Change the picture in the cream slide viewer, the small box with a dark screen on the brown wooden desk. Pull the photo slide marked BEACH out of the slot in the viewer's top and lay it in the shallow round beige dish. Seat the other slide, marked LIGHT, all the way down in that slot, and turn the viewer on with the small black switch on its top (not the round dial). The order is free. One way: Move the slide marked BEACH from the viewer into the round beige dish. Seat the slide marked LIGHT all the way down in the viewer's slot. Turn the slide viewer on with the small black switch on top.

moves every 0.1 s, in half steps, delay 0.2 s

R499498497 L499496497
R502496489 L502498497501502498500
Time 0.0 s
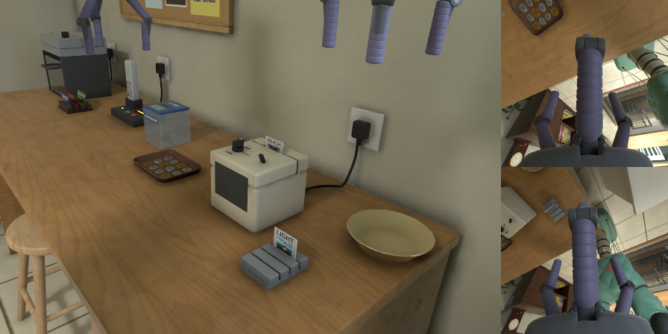C525 R529513343500600500565500424102e488427269 L439526428500600500565500424102e387427368

R509496480 L509500497504506498500
R519496462 L522504496506516495500
R527498446 L538506494510524492496
R533498433 L548512494514532490500
R534498429 L556514492515538488500
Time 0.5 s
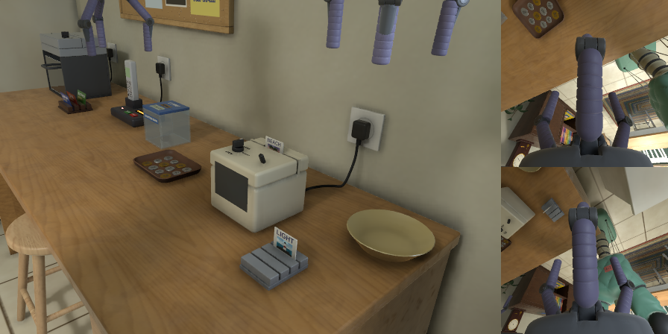C525 R531513340500600500565500424102e489426266 L441527428502600502561500421100e388427368

R534496429 L558516493518540488500
R534498429 L561516496518542488497
R534498432 L562516494520542489500
R536498430 L562516494520542489500
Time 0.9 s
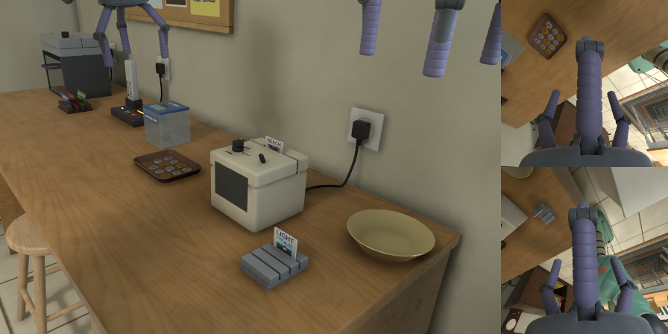C525 R537513328500600500565500424102e490424258 L451530428510599510542505409096e390427367

R530496438 L561516493521540490500
R523496448 L559516494523540491496
R514498466 L559516494523540491500
L561516496524540492500
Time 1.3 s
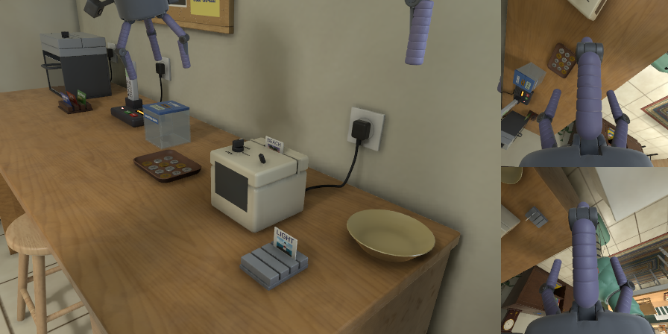C525 R543513317500600500565500424102e491423252 L462533427519597518518515403093e394428367

R502498494 L561516496524538492500
L559518494526538494496
L559516494526538494500
R498496499 L561516493528538495500
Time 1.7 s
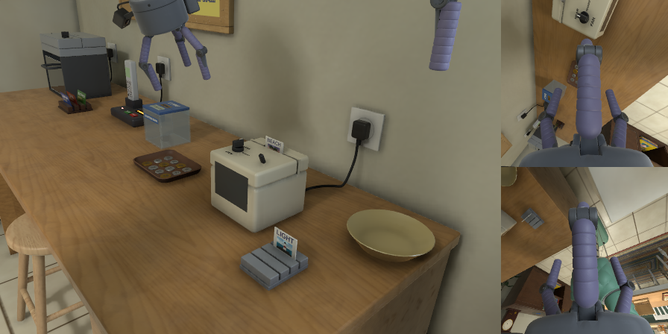C525 R545513314500600500565500424102e491423250 L473537427528592526495528404089e398431368

L561516493528536497500
L559516494528536497497
L559514494530534499500
L559514494531534497500
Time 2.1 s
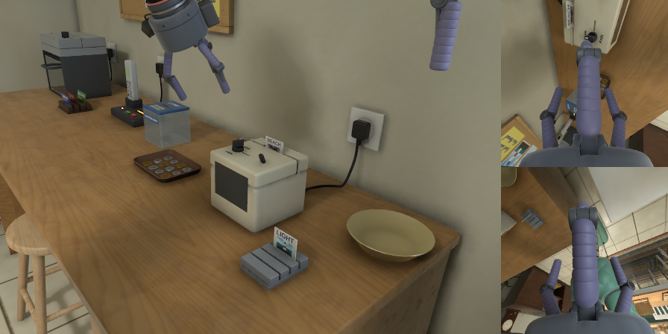C525 R545513314500600500565500424102e491423251 L484540426537587533475544414085e403434368

L559514494533534498500
L559516494534534499496
L558514496533532501500
L554514495530530501500
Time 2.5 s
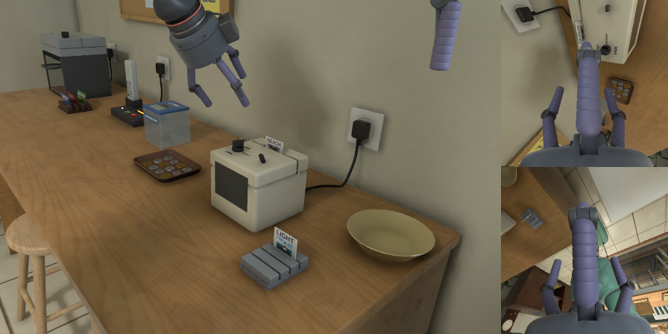C525 R545513314500600500565500424102e491423251 L494544425545580540459559430082e408441366

L544508496526524501500
L529506496519518501500
L517500497513510499500
L507498497
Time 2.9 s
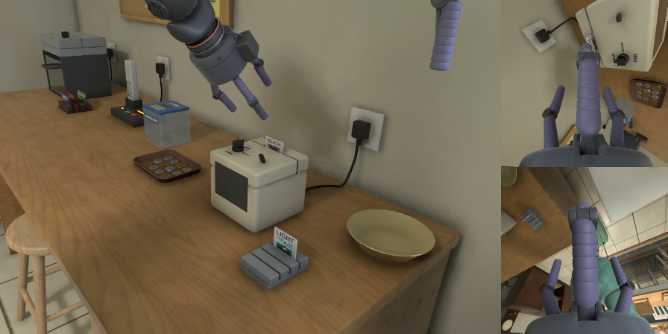C525 R545513314500600500565500424102e491423251 L504546425552573545447569450080e411449363

hold
hold
L498498499
hold
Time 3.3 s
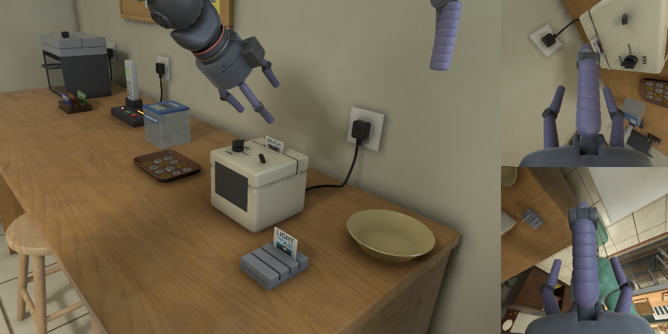C525 R545513314500600500565500424102e491423251 L506547424554571546446571454080e411451362

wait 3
R497494498 L497496498
L497494498
R495494497
R497496498
hold
hold
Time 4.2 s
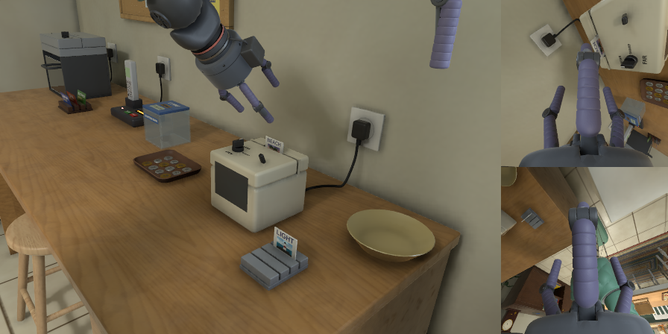C525 R544513314500600500565500424102e491422250 L505546424554571546446571454080e411450362

L501504503
L507512507
L518528517
L526542525
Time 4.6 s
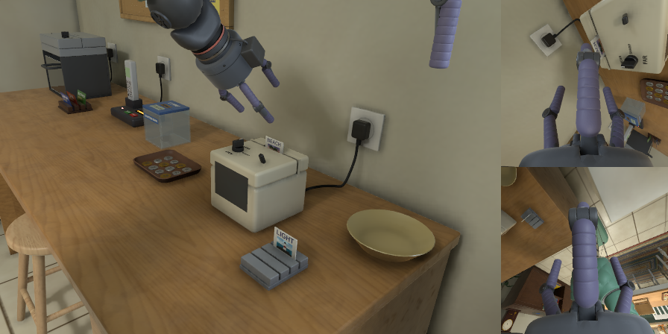C525 R544513314500600500565500424102e491423250 L506547425554571546446571454080e412451363

L533554530
L533558530500502500500
L528552526
L521544522
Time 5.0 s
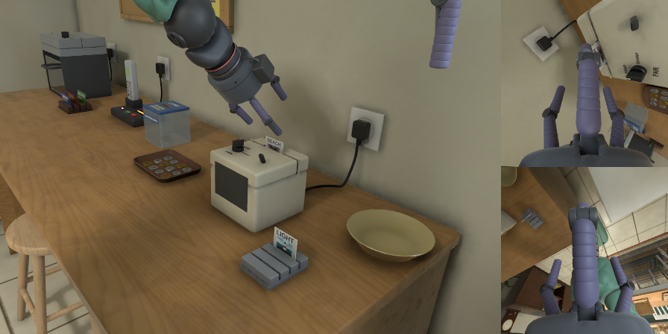C525 R545513314500600500565500424102e491423250 L512556430554571546446570454080e418460367

L514532515
L510522510
hold
hold
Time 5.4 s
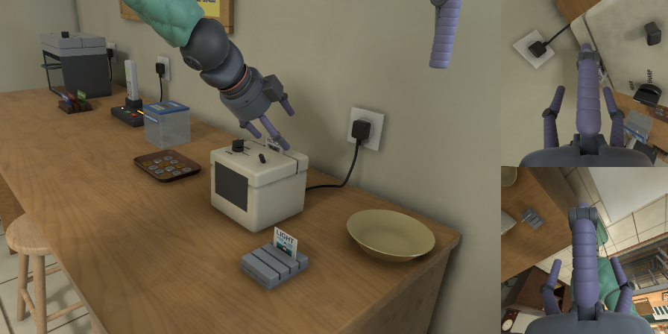C525 R544513314500600500565500424102e491422250 L515564433554571545446570454080e422467369

L498498499
L497498498500500500477
hold
hold
hold
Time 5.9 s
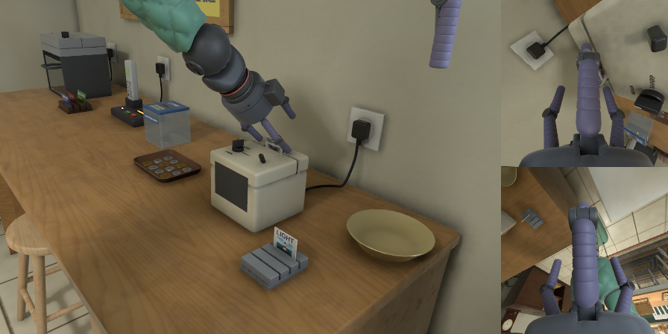C525 R544513314500600500565500424102e491422250 L515565433554571546446570454080e423468369

hold
hold
hold
hold
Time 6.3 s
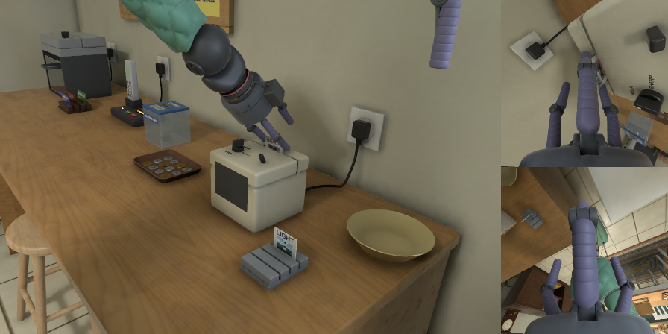C525 R544513314500600500565500424102e491422250 L515565433554571545446570454059e423468369

L499484497
L499472497
L498456499
L497446498
L503432492
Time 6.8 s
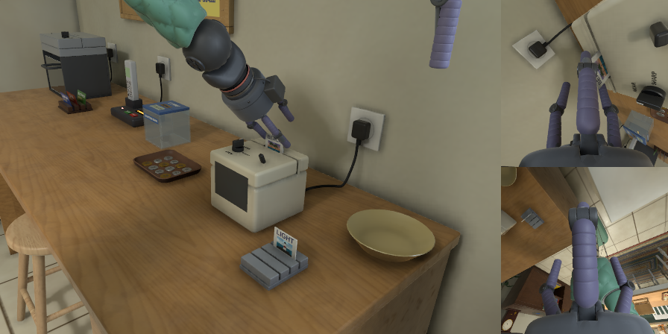C525 R545513314500600500565500424102e491422250 L515561434554571546446571454059e422465370

L511424483
L536442461
L561472435
L581500417
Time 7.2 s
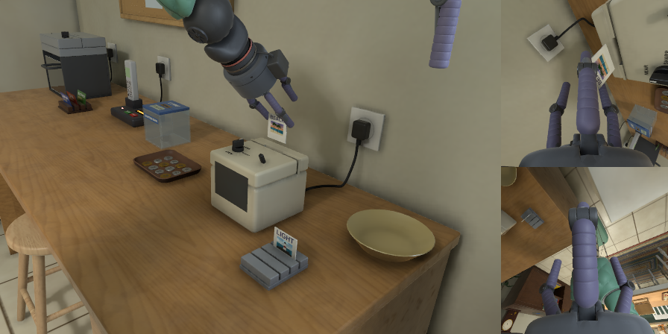C525 R544513314500600500565500424102e491422250 L518549431554571546446571454059e422455369

L588508413
L586518413
L584526415
L581542417
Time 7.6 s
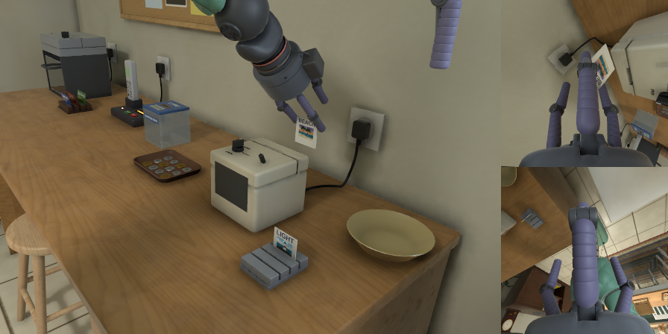C525 R545513314500600500565500424102e491423250 L533551417554571546446570454059e432458362

L577552422
L572564426
L567570430e567574466
L560570437
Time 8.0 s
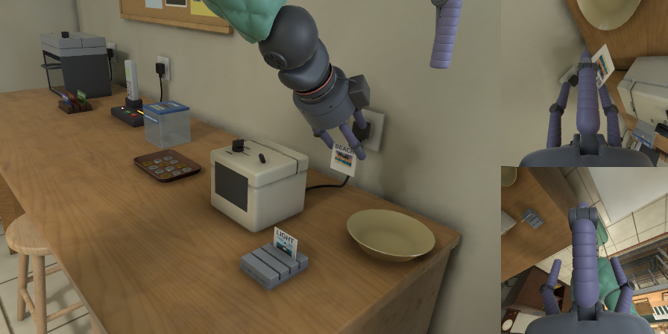C525 R545513313500600500565500424102e491422250 L547560403553571546445570454059e444468355

L553564444
L541546458
L525530471
L512512486
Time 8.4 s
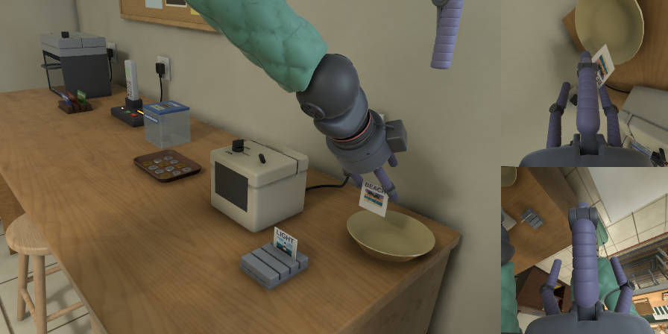C525 R545513313500600500565500424102e491422250 L557572393553571546445570454059e453480349

hold
hold
hold
hold
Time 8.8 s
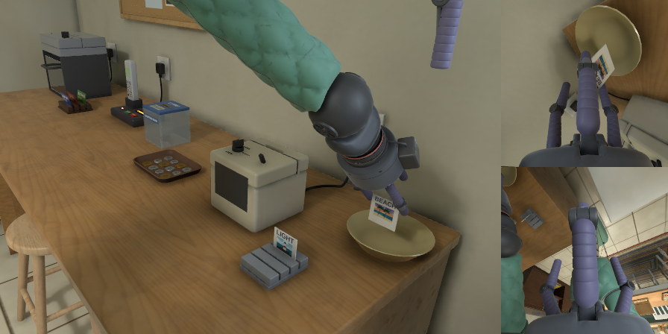C525 R545513313500600500565500424102e491422250 L559574391554571546446570454059e454482347

hold
L496496499
L494496501
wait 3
L497508501
L496522502
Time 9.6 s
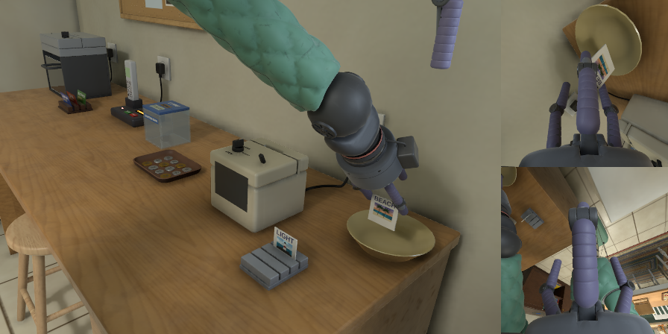C525 R545513313500600500565500424102e491422250 L559574391554571546446570454059e454482348

L496546502
L495560504499498497500
L496560502
L499548504
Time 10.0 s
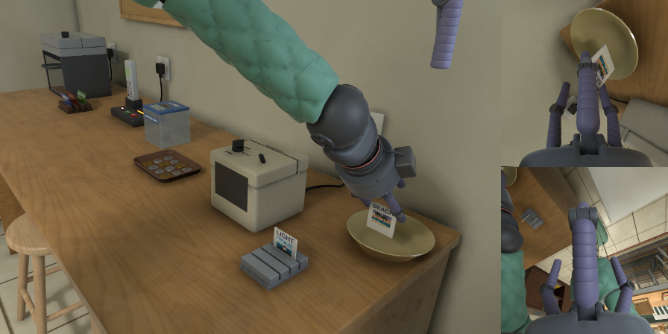C525 R545513313500600500565500424102e491422250 L559581392554571546446570454059e455488347

L508528510
L516514516
L520510521
L520516521
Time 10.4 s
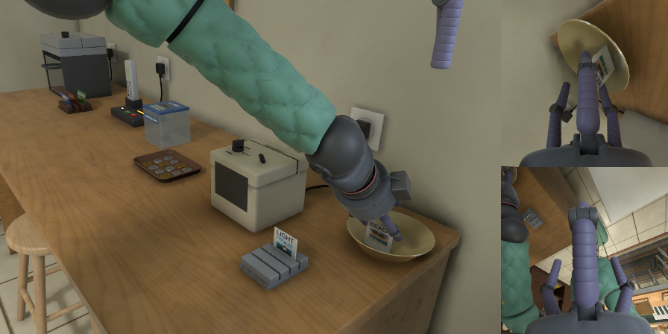C525 R545513313500600500565500424102e491422250 L561587393554570546447571454059e457496347

L519522518
L516526516
L512528511
L508522510500500500510
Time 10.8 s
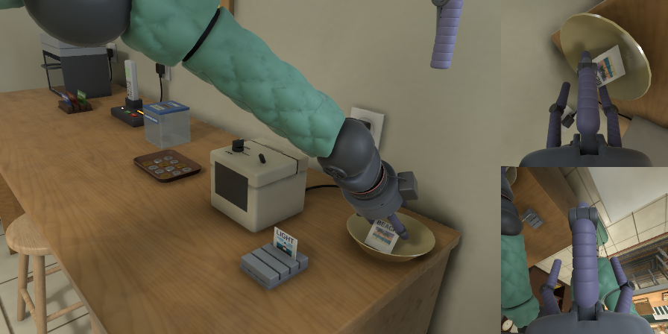C525 R545513313500600500565500424102e491422250 L565591397554571546447571454059e459503347

L503512507
hold
hold
hold
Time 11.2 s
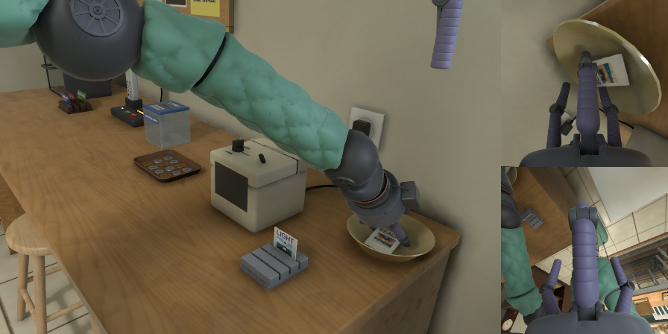C525 R545513313500600500565500424102e491422250 L567595398554571546446571453064e460509347

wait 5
L493494496
hold
hold
hold
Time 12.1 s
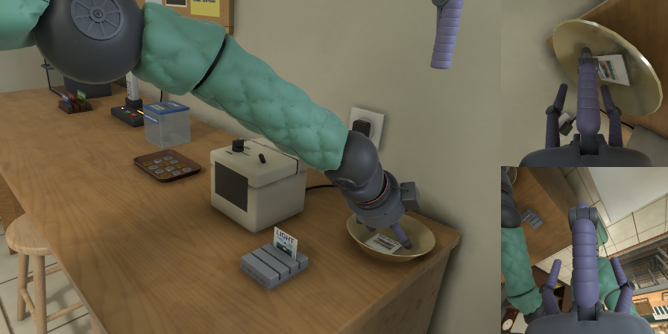C525 R545513313500600500565500424102e491422250 L567594398554571546447571453069e460509346

hold
L492484497
L491470496
L487440494
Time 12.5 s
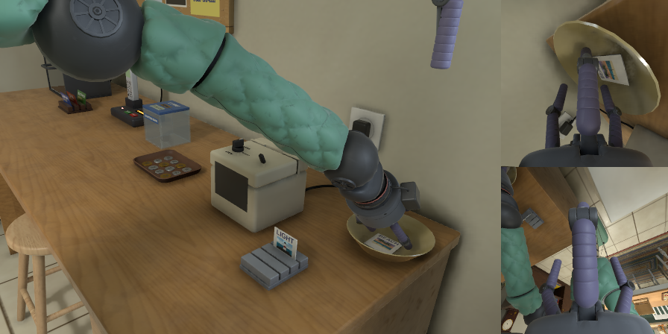C525 R545513313500600500565500424102e491422250 L567594398554571546447571454069e460508347

L482416490500500500503
L474394485
L461388479500500500504
L438400470e461370512
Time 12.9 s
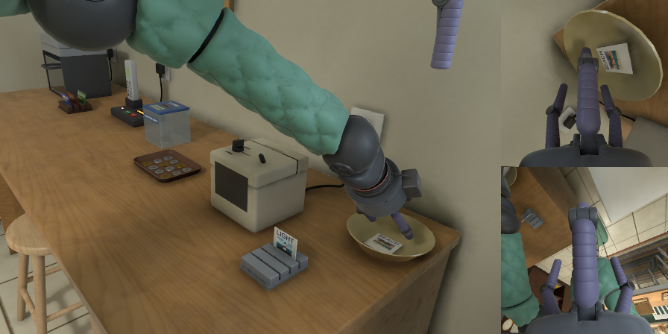C525 R545513313500600500565500424102e491422250 L565584397554570546447571454069e458494348

L414422466499500502506e451378512
L393454461
L383478459499500502508
L377496457
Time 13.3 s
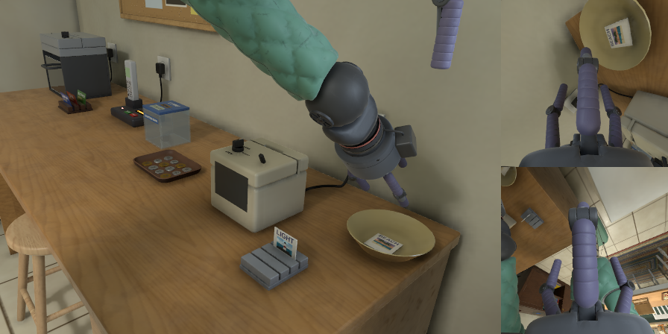C525 R545513313500600500565500424102e491422250 L555568392554570546447571454069e450472350

L377502457
L377504457
L378506458
L384506460502500501500
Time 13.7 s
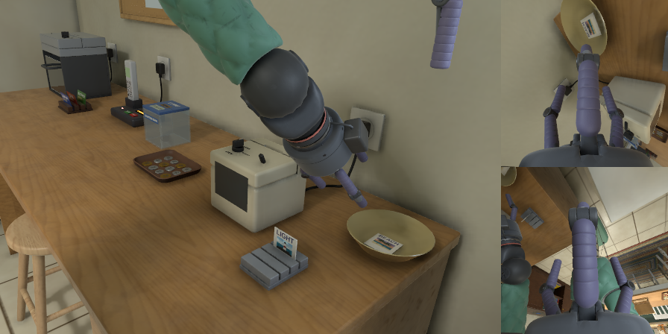C525 R545513313500600500565500424102e491423250 L534567385554570546447571454077e436462349

L395504465502500501503
L420504472
L445502482
L470502491
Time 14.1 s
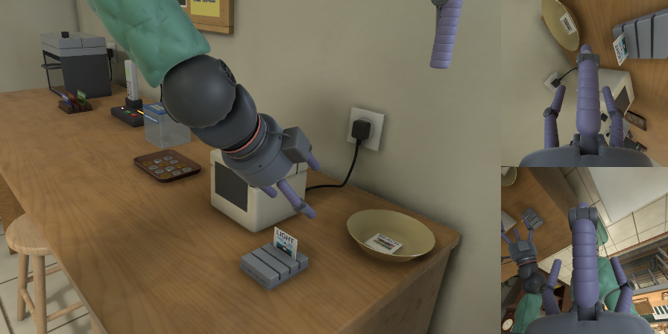C525 R545513313500600500565500424102e491423250 L515568378554570546446571455077e424458347

hold
L496498499
hold
hold
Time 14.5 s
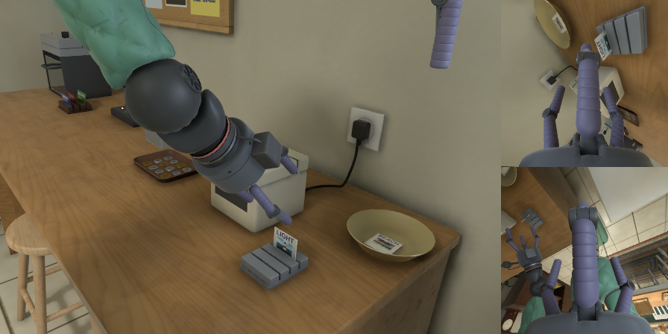C525 R545513314500600500565500424102e491423250 L510569376554570546446571454080e422457346

hold
hold
hold
hold
L500498500
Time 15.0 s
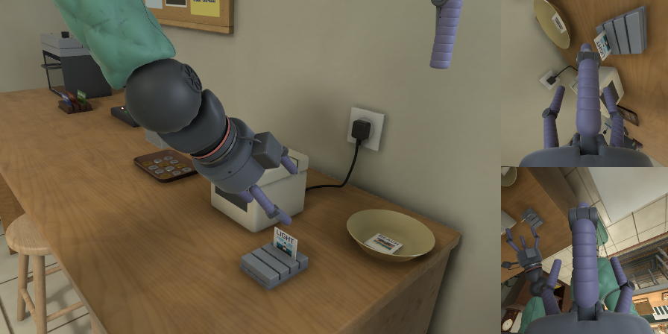C525 R545513314500600500565500424102e491423250 L510569376554571546446571454080e423457346

L502498501
hold
hold
hold
L502508504
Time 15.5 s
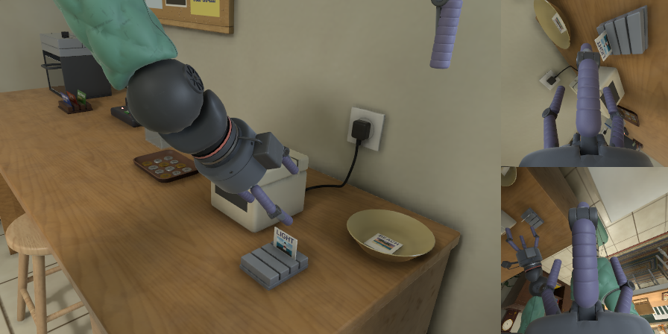C525 R545513314500600500565500424102e491423250 L511569377554571546446571454080e423457346

L508520510
L518544517
L526558525
L529566525
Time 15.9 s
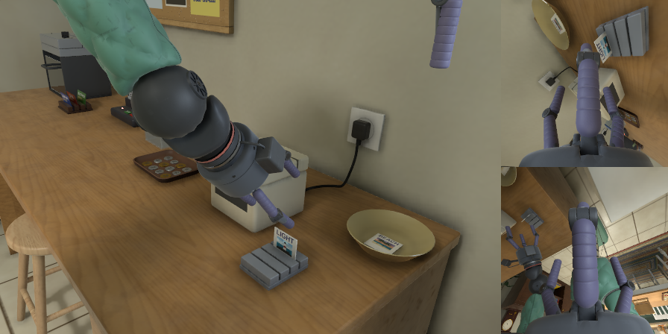C525 R545513313500600500565500424102e491423250 L512572378554571546446571454080e425461347

L528560524498500499500
L519548518
L512534511
L505516506
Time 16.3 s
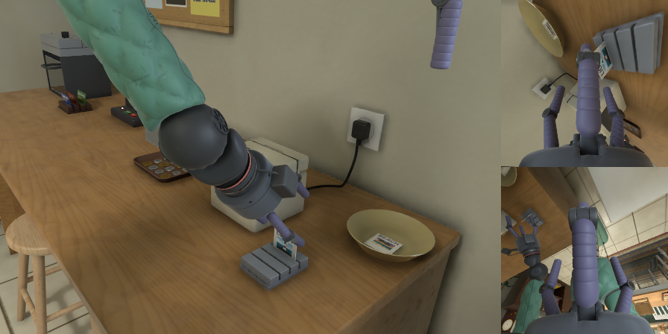C525 R545513314500600500565500424102e491423250 L517584382554571546446570454080e430471350

hold
hold
L497496501500500500476
hold
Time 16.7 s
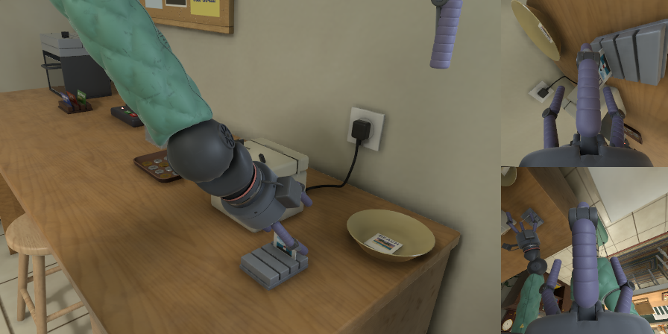C525 R545513313500600500565500424102e491422250 L518586383554571546446571454080e431474350

hold
L497498498
hold
hold
hold
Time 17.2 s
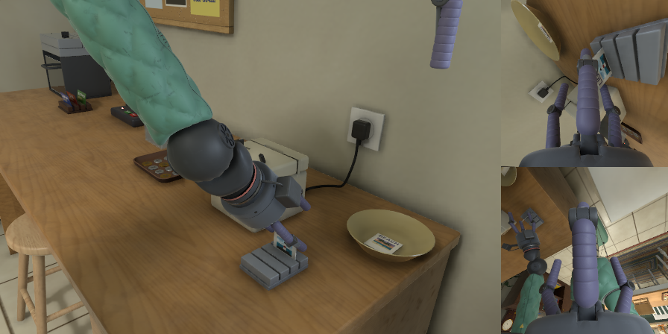C525 R545513313500600500565500424102e491423250 L518586383554571546446571454059e431474350

hold
L499484502
L499468502
L498440506
L497418508
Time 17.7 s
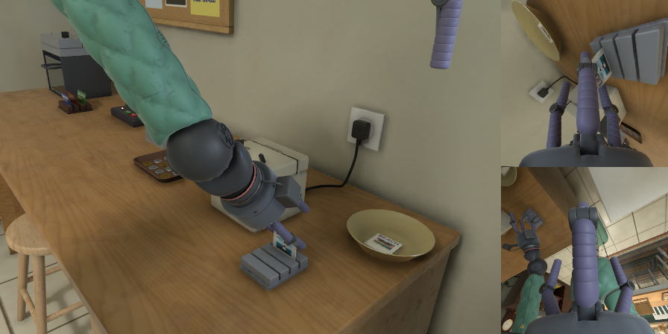C525 R545513314500600500565500424102e491423250 L518585383554571546446571454058e431472350

L497392515
L497376519
L496370534
L495376547
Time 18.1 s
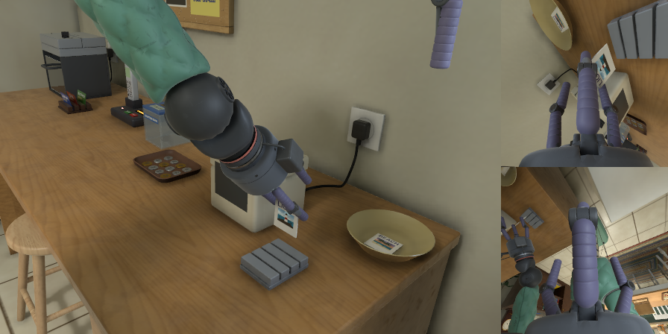C525 R545513313500600500565500424102e491423250 L518568386554571546446571454058e427460350

L494394573
L491416598
L491448620
L490472629
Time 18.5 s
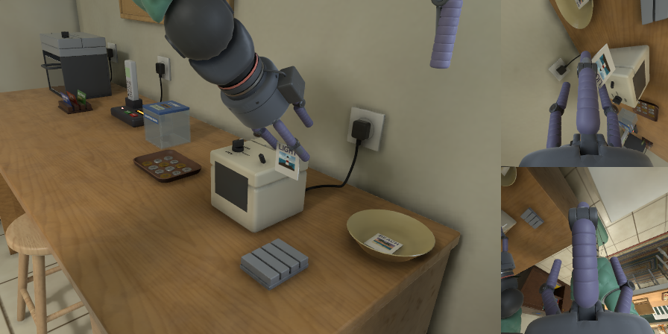C525 R545513313500600500565500424102e491423250 L517549397554571546446571454058e421447354

L489490633
L489496633
L489514616
L490530593
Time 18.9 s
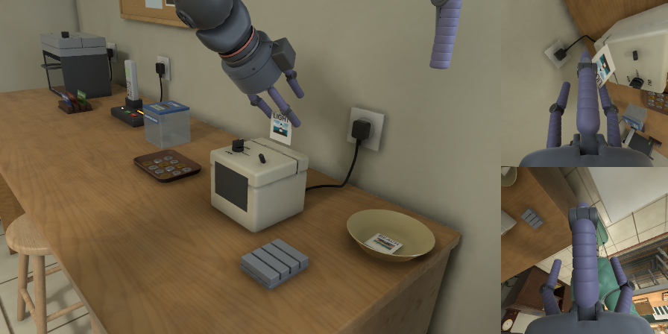C525 R545513314500600500565500424102e491423250 L516546420554571545446570454058e420448364

L494540559
L498536532
L498522511
hold
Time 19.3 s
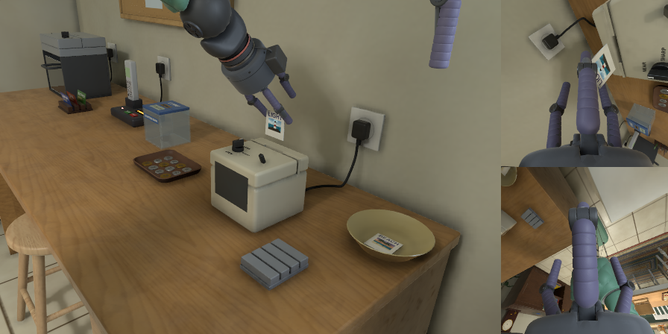C525 R545513314500600500565500424102e491422250 L515552433554571545446570454058e421455371

hold
hold
hold
hold
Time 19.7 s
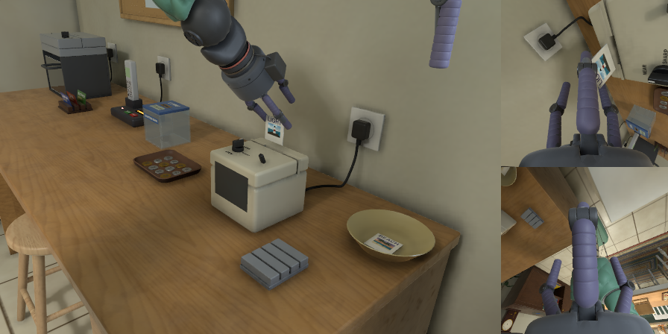C525 R544513314500600500565500424102e491422250 L515554434554571546446571454058e422457371

hold
hold
hold
hold
hold
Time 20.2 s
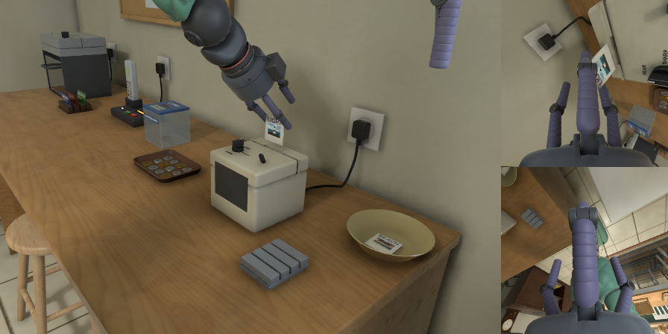C525 R544513314500600500565500424102e491422250 L515554434554571546446571454058e422457371

L498498496
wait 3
L499506497
L499514497501502498500
L498520496
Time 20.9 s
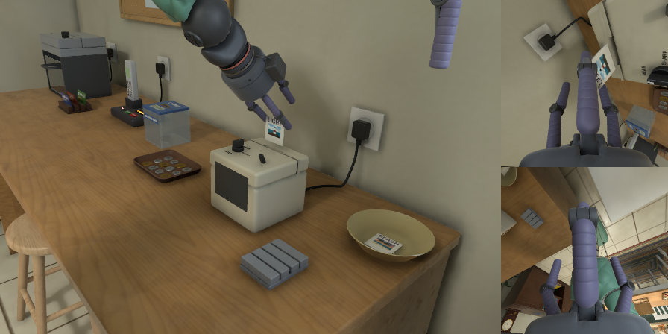C525 R544513314500600500565500424102e491422250 L515554434554571546446571454058e422457371

L497520498
L497522498
L498526496501500498500
L499530497
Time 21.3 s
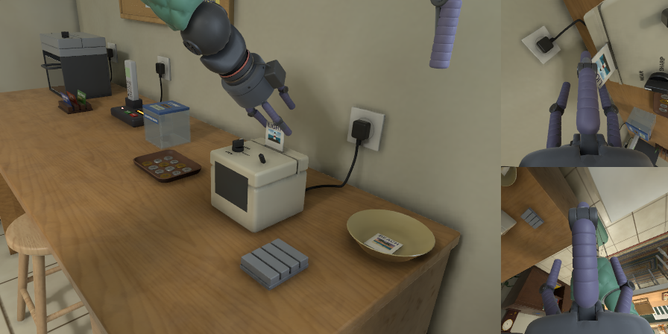C525 R544513314500600500565500424102e491422250 L516558433555570545446571454058e422461371

L498530496
L498524499
L497518498500500500516
L498510499
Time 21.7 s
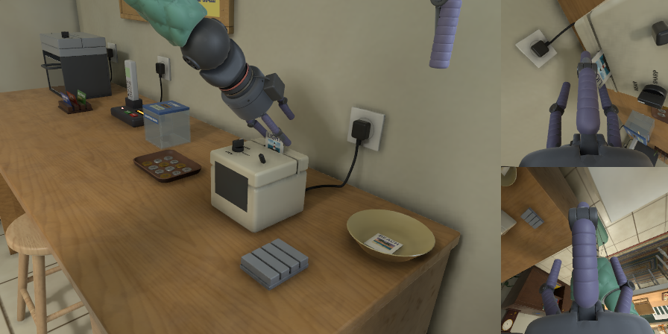C525 R545513314500600500565500424102e491422250 L516563433555570546447571455058e422466370

hold
hold
hold
hold
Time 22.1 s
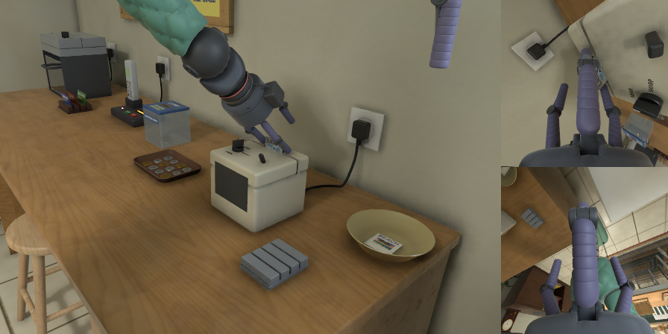C525 R544513314500600500565500424102e491422250 L516565433555570546447571455074e423468370

hold
hold
hold
hold
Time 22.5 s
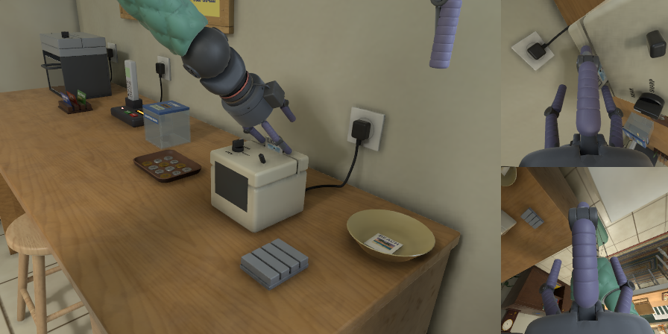C525 R544513314500600500565500424102e491423250 L516565433555570546447571455074e423468370

hold
hold
hold
hold
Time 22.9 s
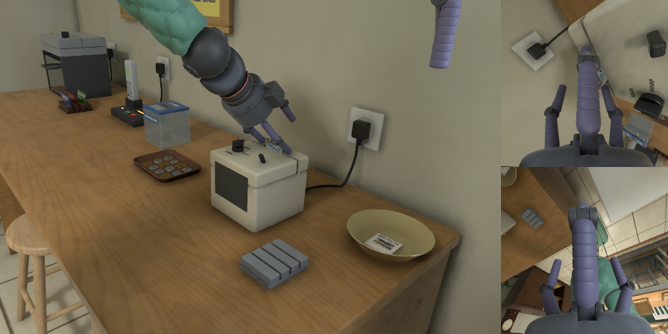C525 R544513314500600500565500424102e491423250 L516565433555570546447571455074e423468370

hold
L493488496500500500503
L488472492500500500510
L478450485493496500500
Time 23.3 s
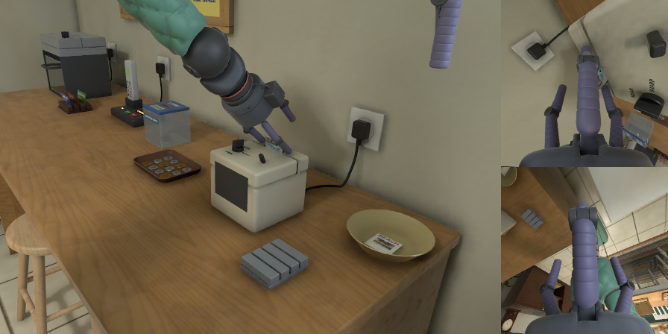C525 R544513314500600500565500424102e491423250 L516565433555570546447571455074e423467370

L470436480484492499513
L464446475474490499500
L462464474470488499500
L462482477470488499503
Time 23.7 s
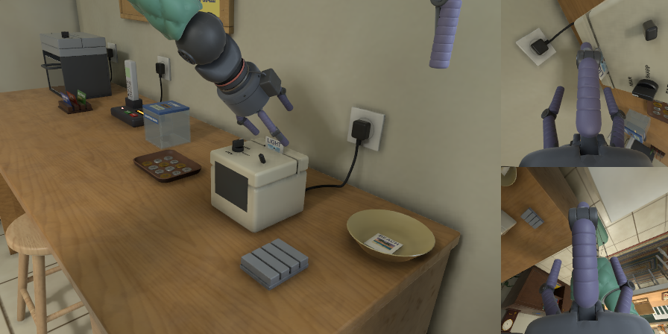C525 R544513314500600500565500424102e491422250 L512557431554572543448569449087e419456371

L469490479472490498500
L472494481477492499500
L475496483478492500500
L474494485478492500500
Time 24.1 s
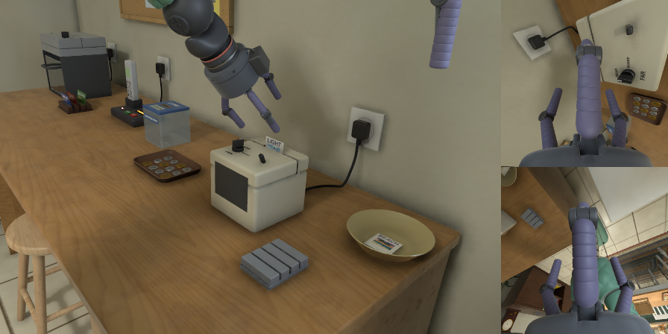C525 R545513314500600500565500424102e491423250 L507554428552579533453559435090e417447375

L474492485477490499500
L472492481475490498503
L471490478472488498505
L465488476468488498500
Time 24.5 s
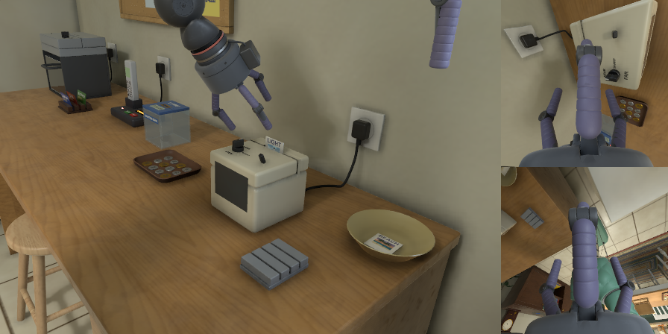C525 R544513314500600500565500424102e491422250 L502554426551582525457550425090e414445376

L462488474462486499505
L462496474461484497500
L465508476461486497500
L472532484466488496500
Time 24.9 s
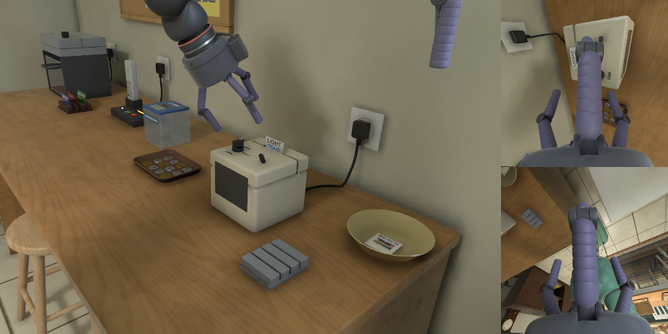C525 R544513314500600500565500424102e491422250 L496552422550586513464534413097e409443377

L482552490474490499500
L492556497484494499500
L500544500
L501522503
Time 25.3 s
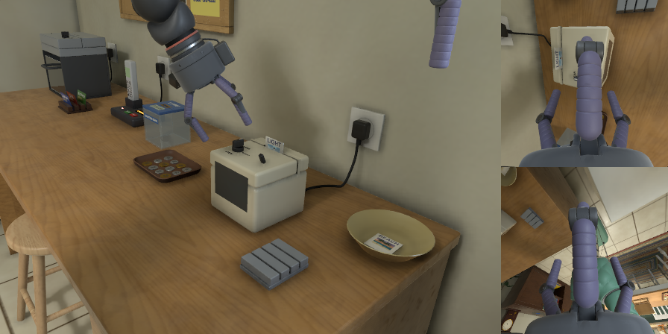C525 R544513314500600500565500424102e491423250 L492559419550586500471517406097e409448381

hold
hold
L499496497
hold
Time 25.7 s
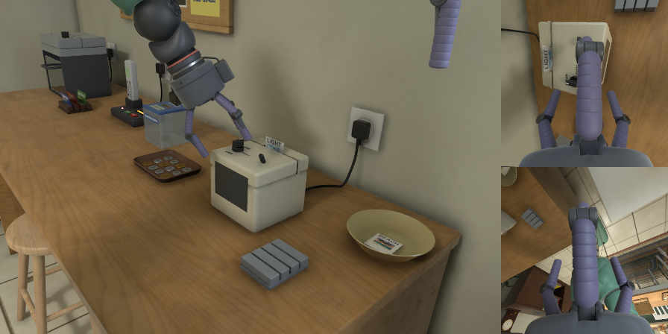C525 R544513314500600500565500424102e491422250 L492563420551586498471515405097e409451382

hold
hold
L502508501
L505520503
L510536507
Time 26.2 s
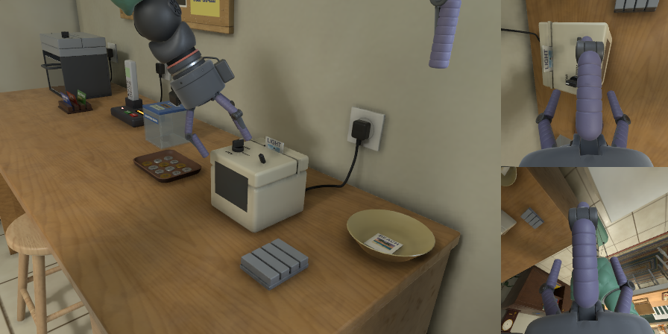C525 R544513314500600500565500424102e491422250 L492564420551586498471515405097e410451382

L510546510
L508544506
L503538502
L500526500
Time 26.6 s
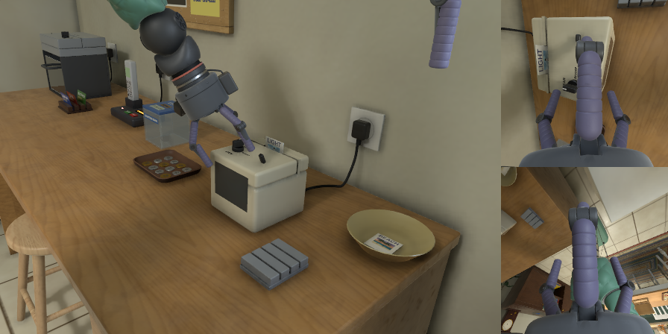C525 R545513314500600500565500424102e491423250 L494571421551586498471515405097e413457384

L497524498
hold
L494522491496498502500
L495520489493494503500
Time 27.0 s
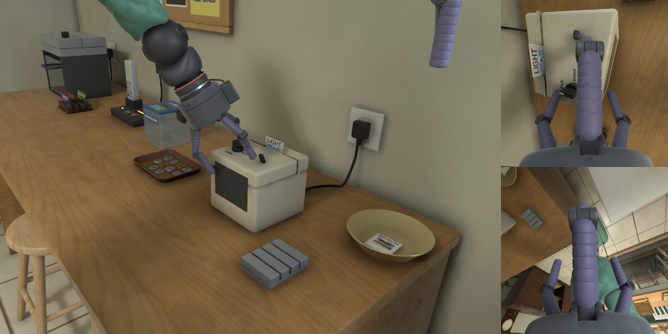C525 R544513313500600500565500424102e491423250 L495573422552585501471518406098e413459385

L496518488492490504500
L499518487491486503500
L502516487489482502500
L503516488489480502500
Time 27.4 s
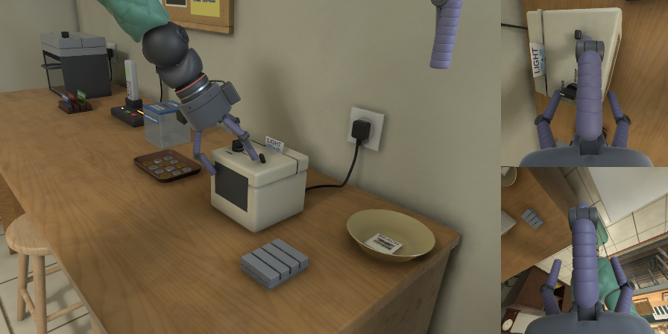C525 R544513313500600500565500424102e491423250 L496574422552585503475519405098e414459384

L503516488487478501500
L503516488489480502500
L502516487489484502500
hold
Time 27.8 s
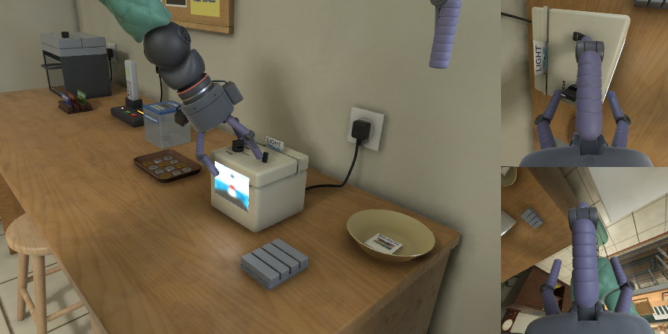C525 R545513314500600500565500424102e491423251 L497573423552585508486518403098e415458384

hold
hold
hold
L495508487492498502503
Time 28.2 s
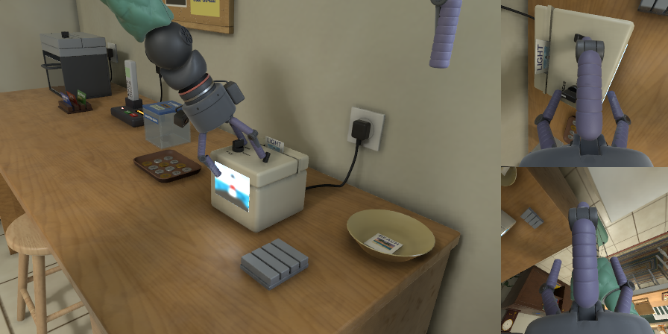C525 R544513313500600500565500424102e491423250 L497573422552585509490517402098e415458383

L493496486
L490472483
L486448481
L477416480
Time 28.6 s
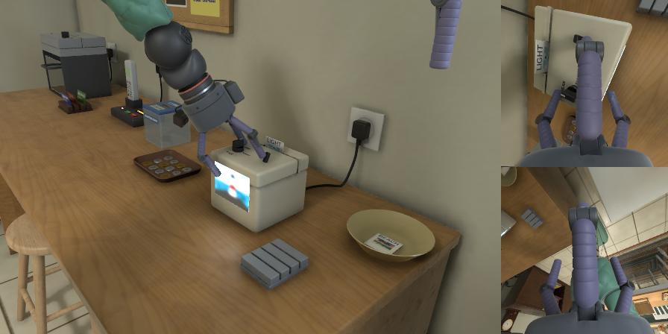C525 R545513314500600500565500424102e491423250 L497573421551586508490515402102e415456383

L469404471
L459400465
L455402460
L455408460
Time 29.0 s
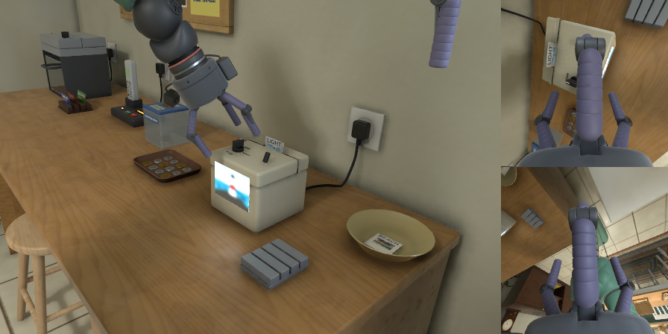C525 R544513314500600500565500424102e491422250 L492558417551586507491514401102e408444378

L460418463
L469438471
L479458481
L488478489
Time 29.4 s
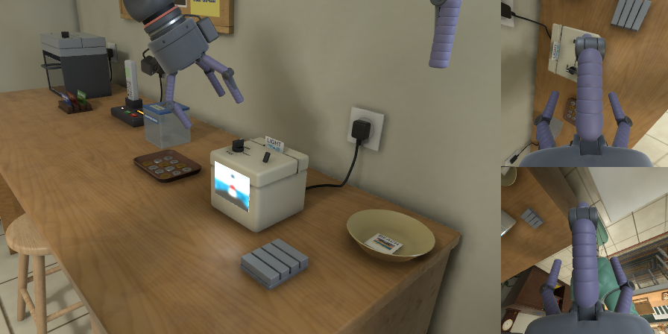C525 R544513314500600500565500424102e491423250 L485543410551586507491514401102e399432371

hold
hold
hold
hold
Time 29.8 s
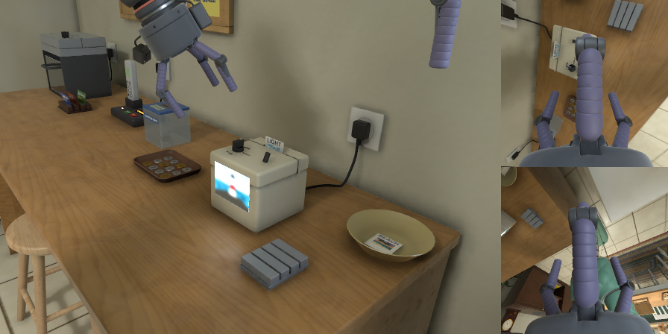C525 R544513314500600500565500424102e491423250 L484541409551586507490513401102e398430370

hold
hold
hold
hold
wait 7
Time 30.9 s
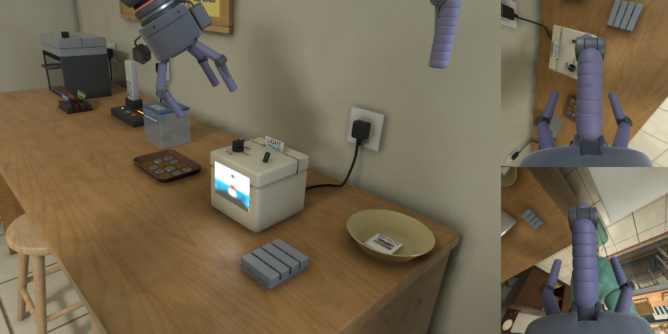C525 R544513314500600500565500424102e491423250 L484541409551586507490513401102e398430370

hold
hold
hold
hold
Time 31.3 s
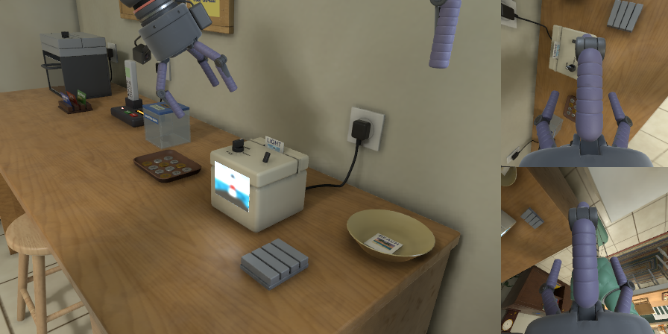C525 R544513314500600500565500424102e491423250 L484541409551586507490513401102e398430370

done
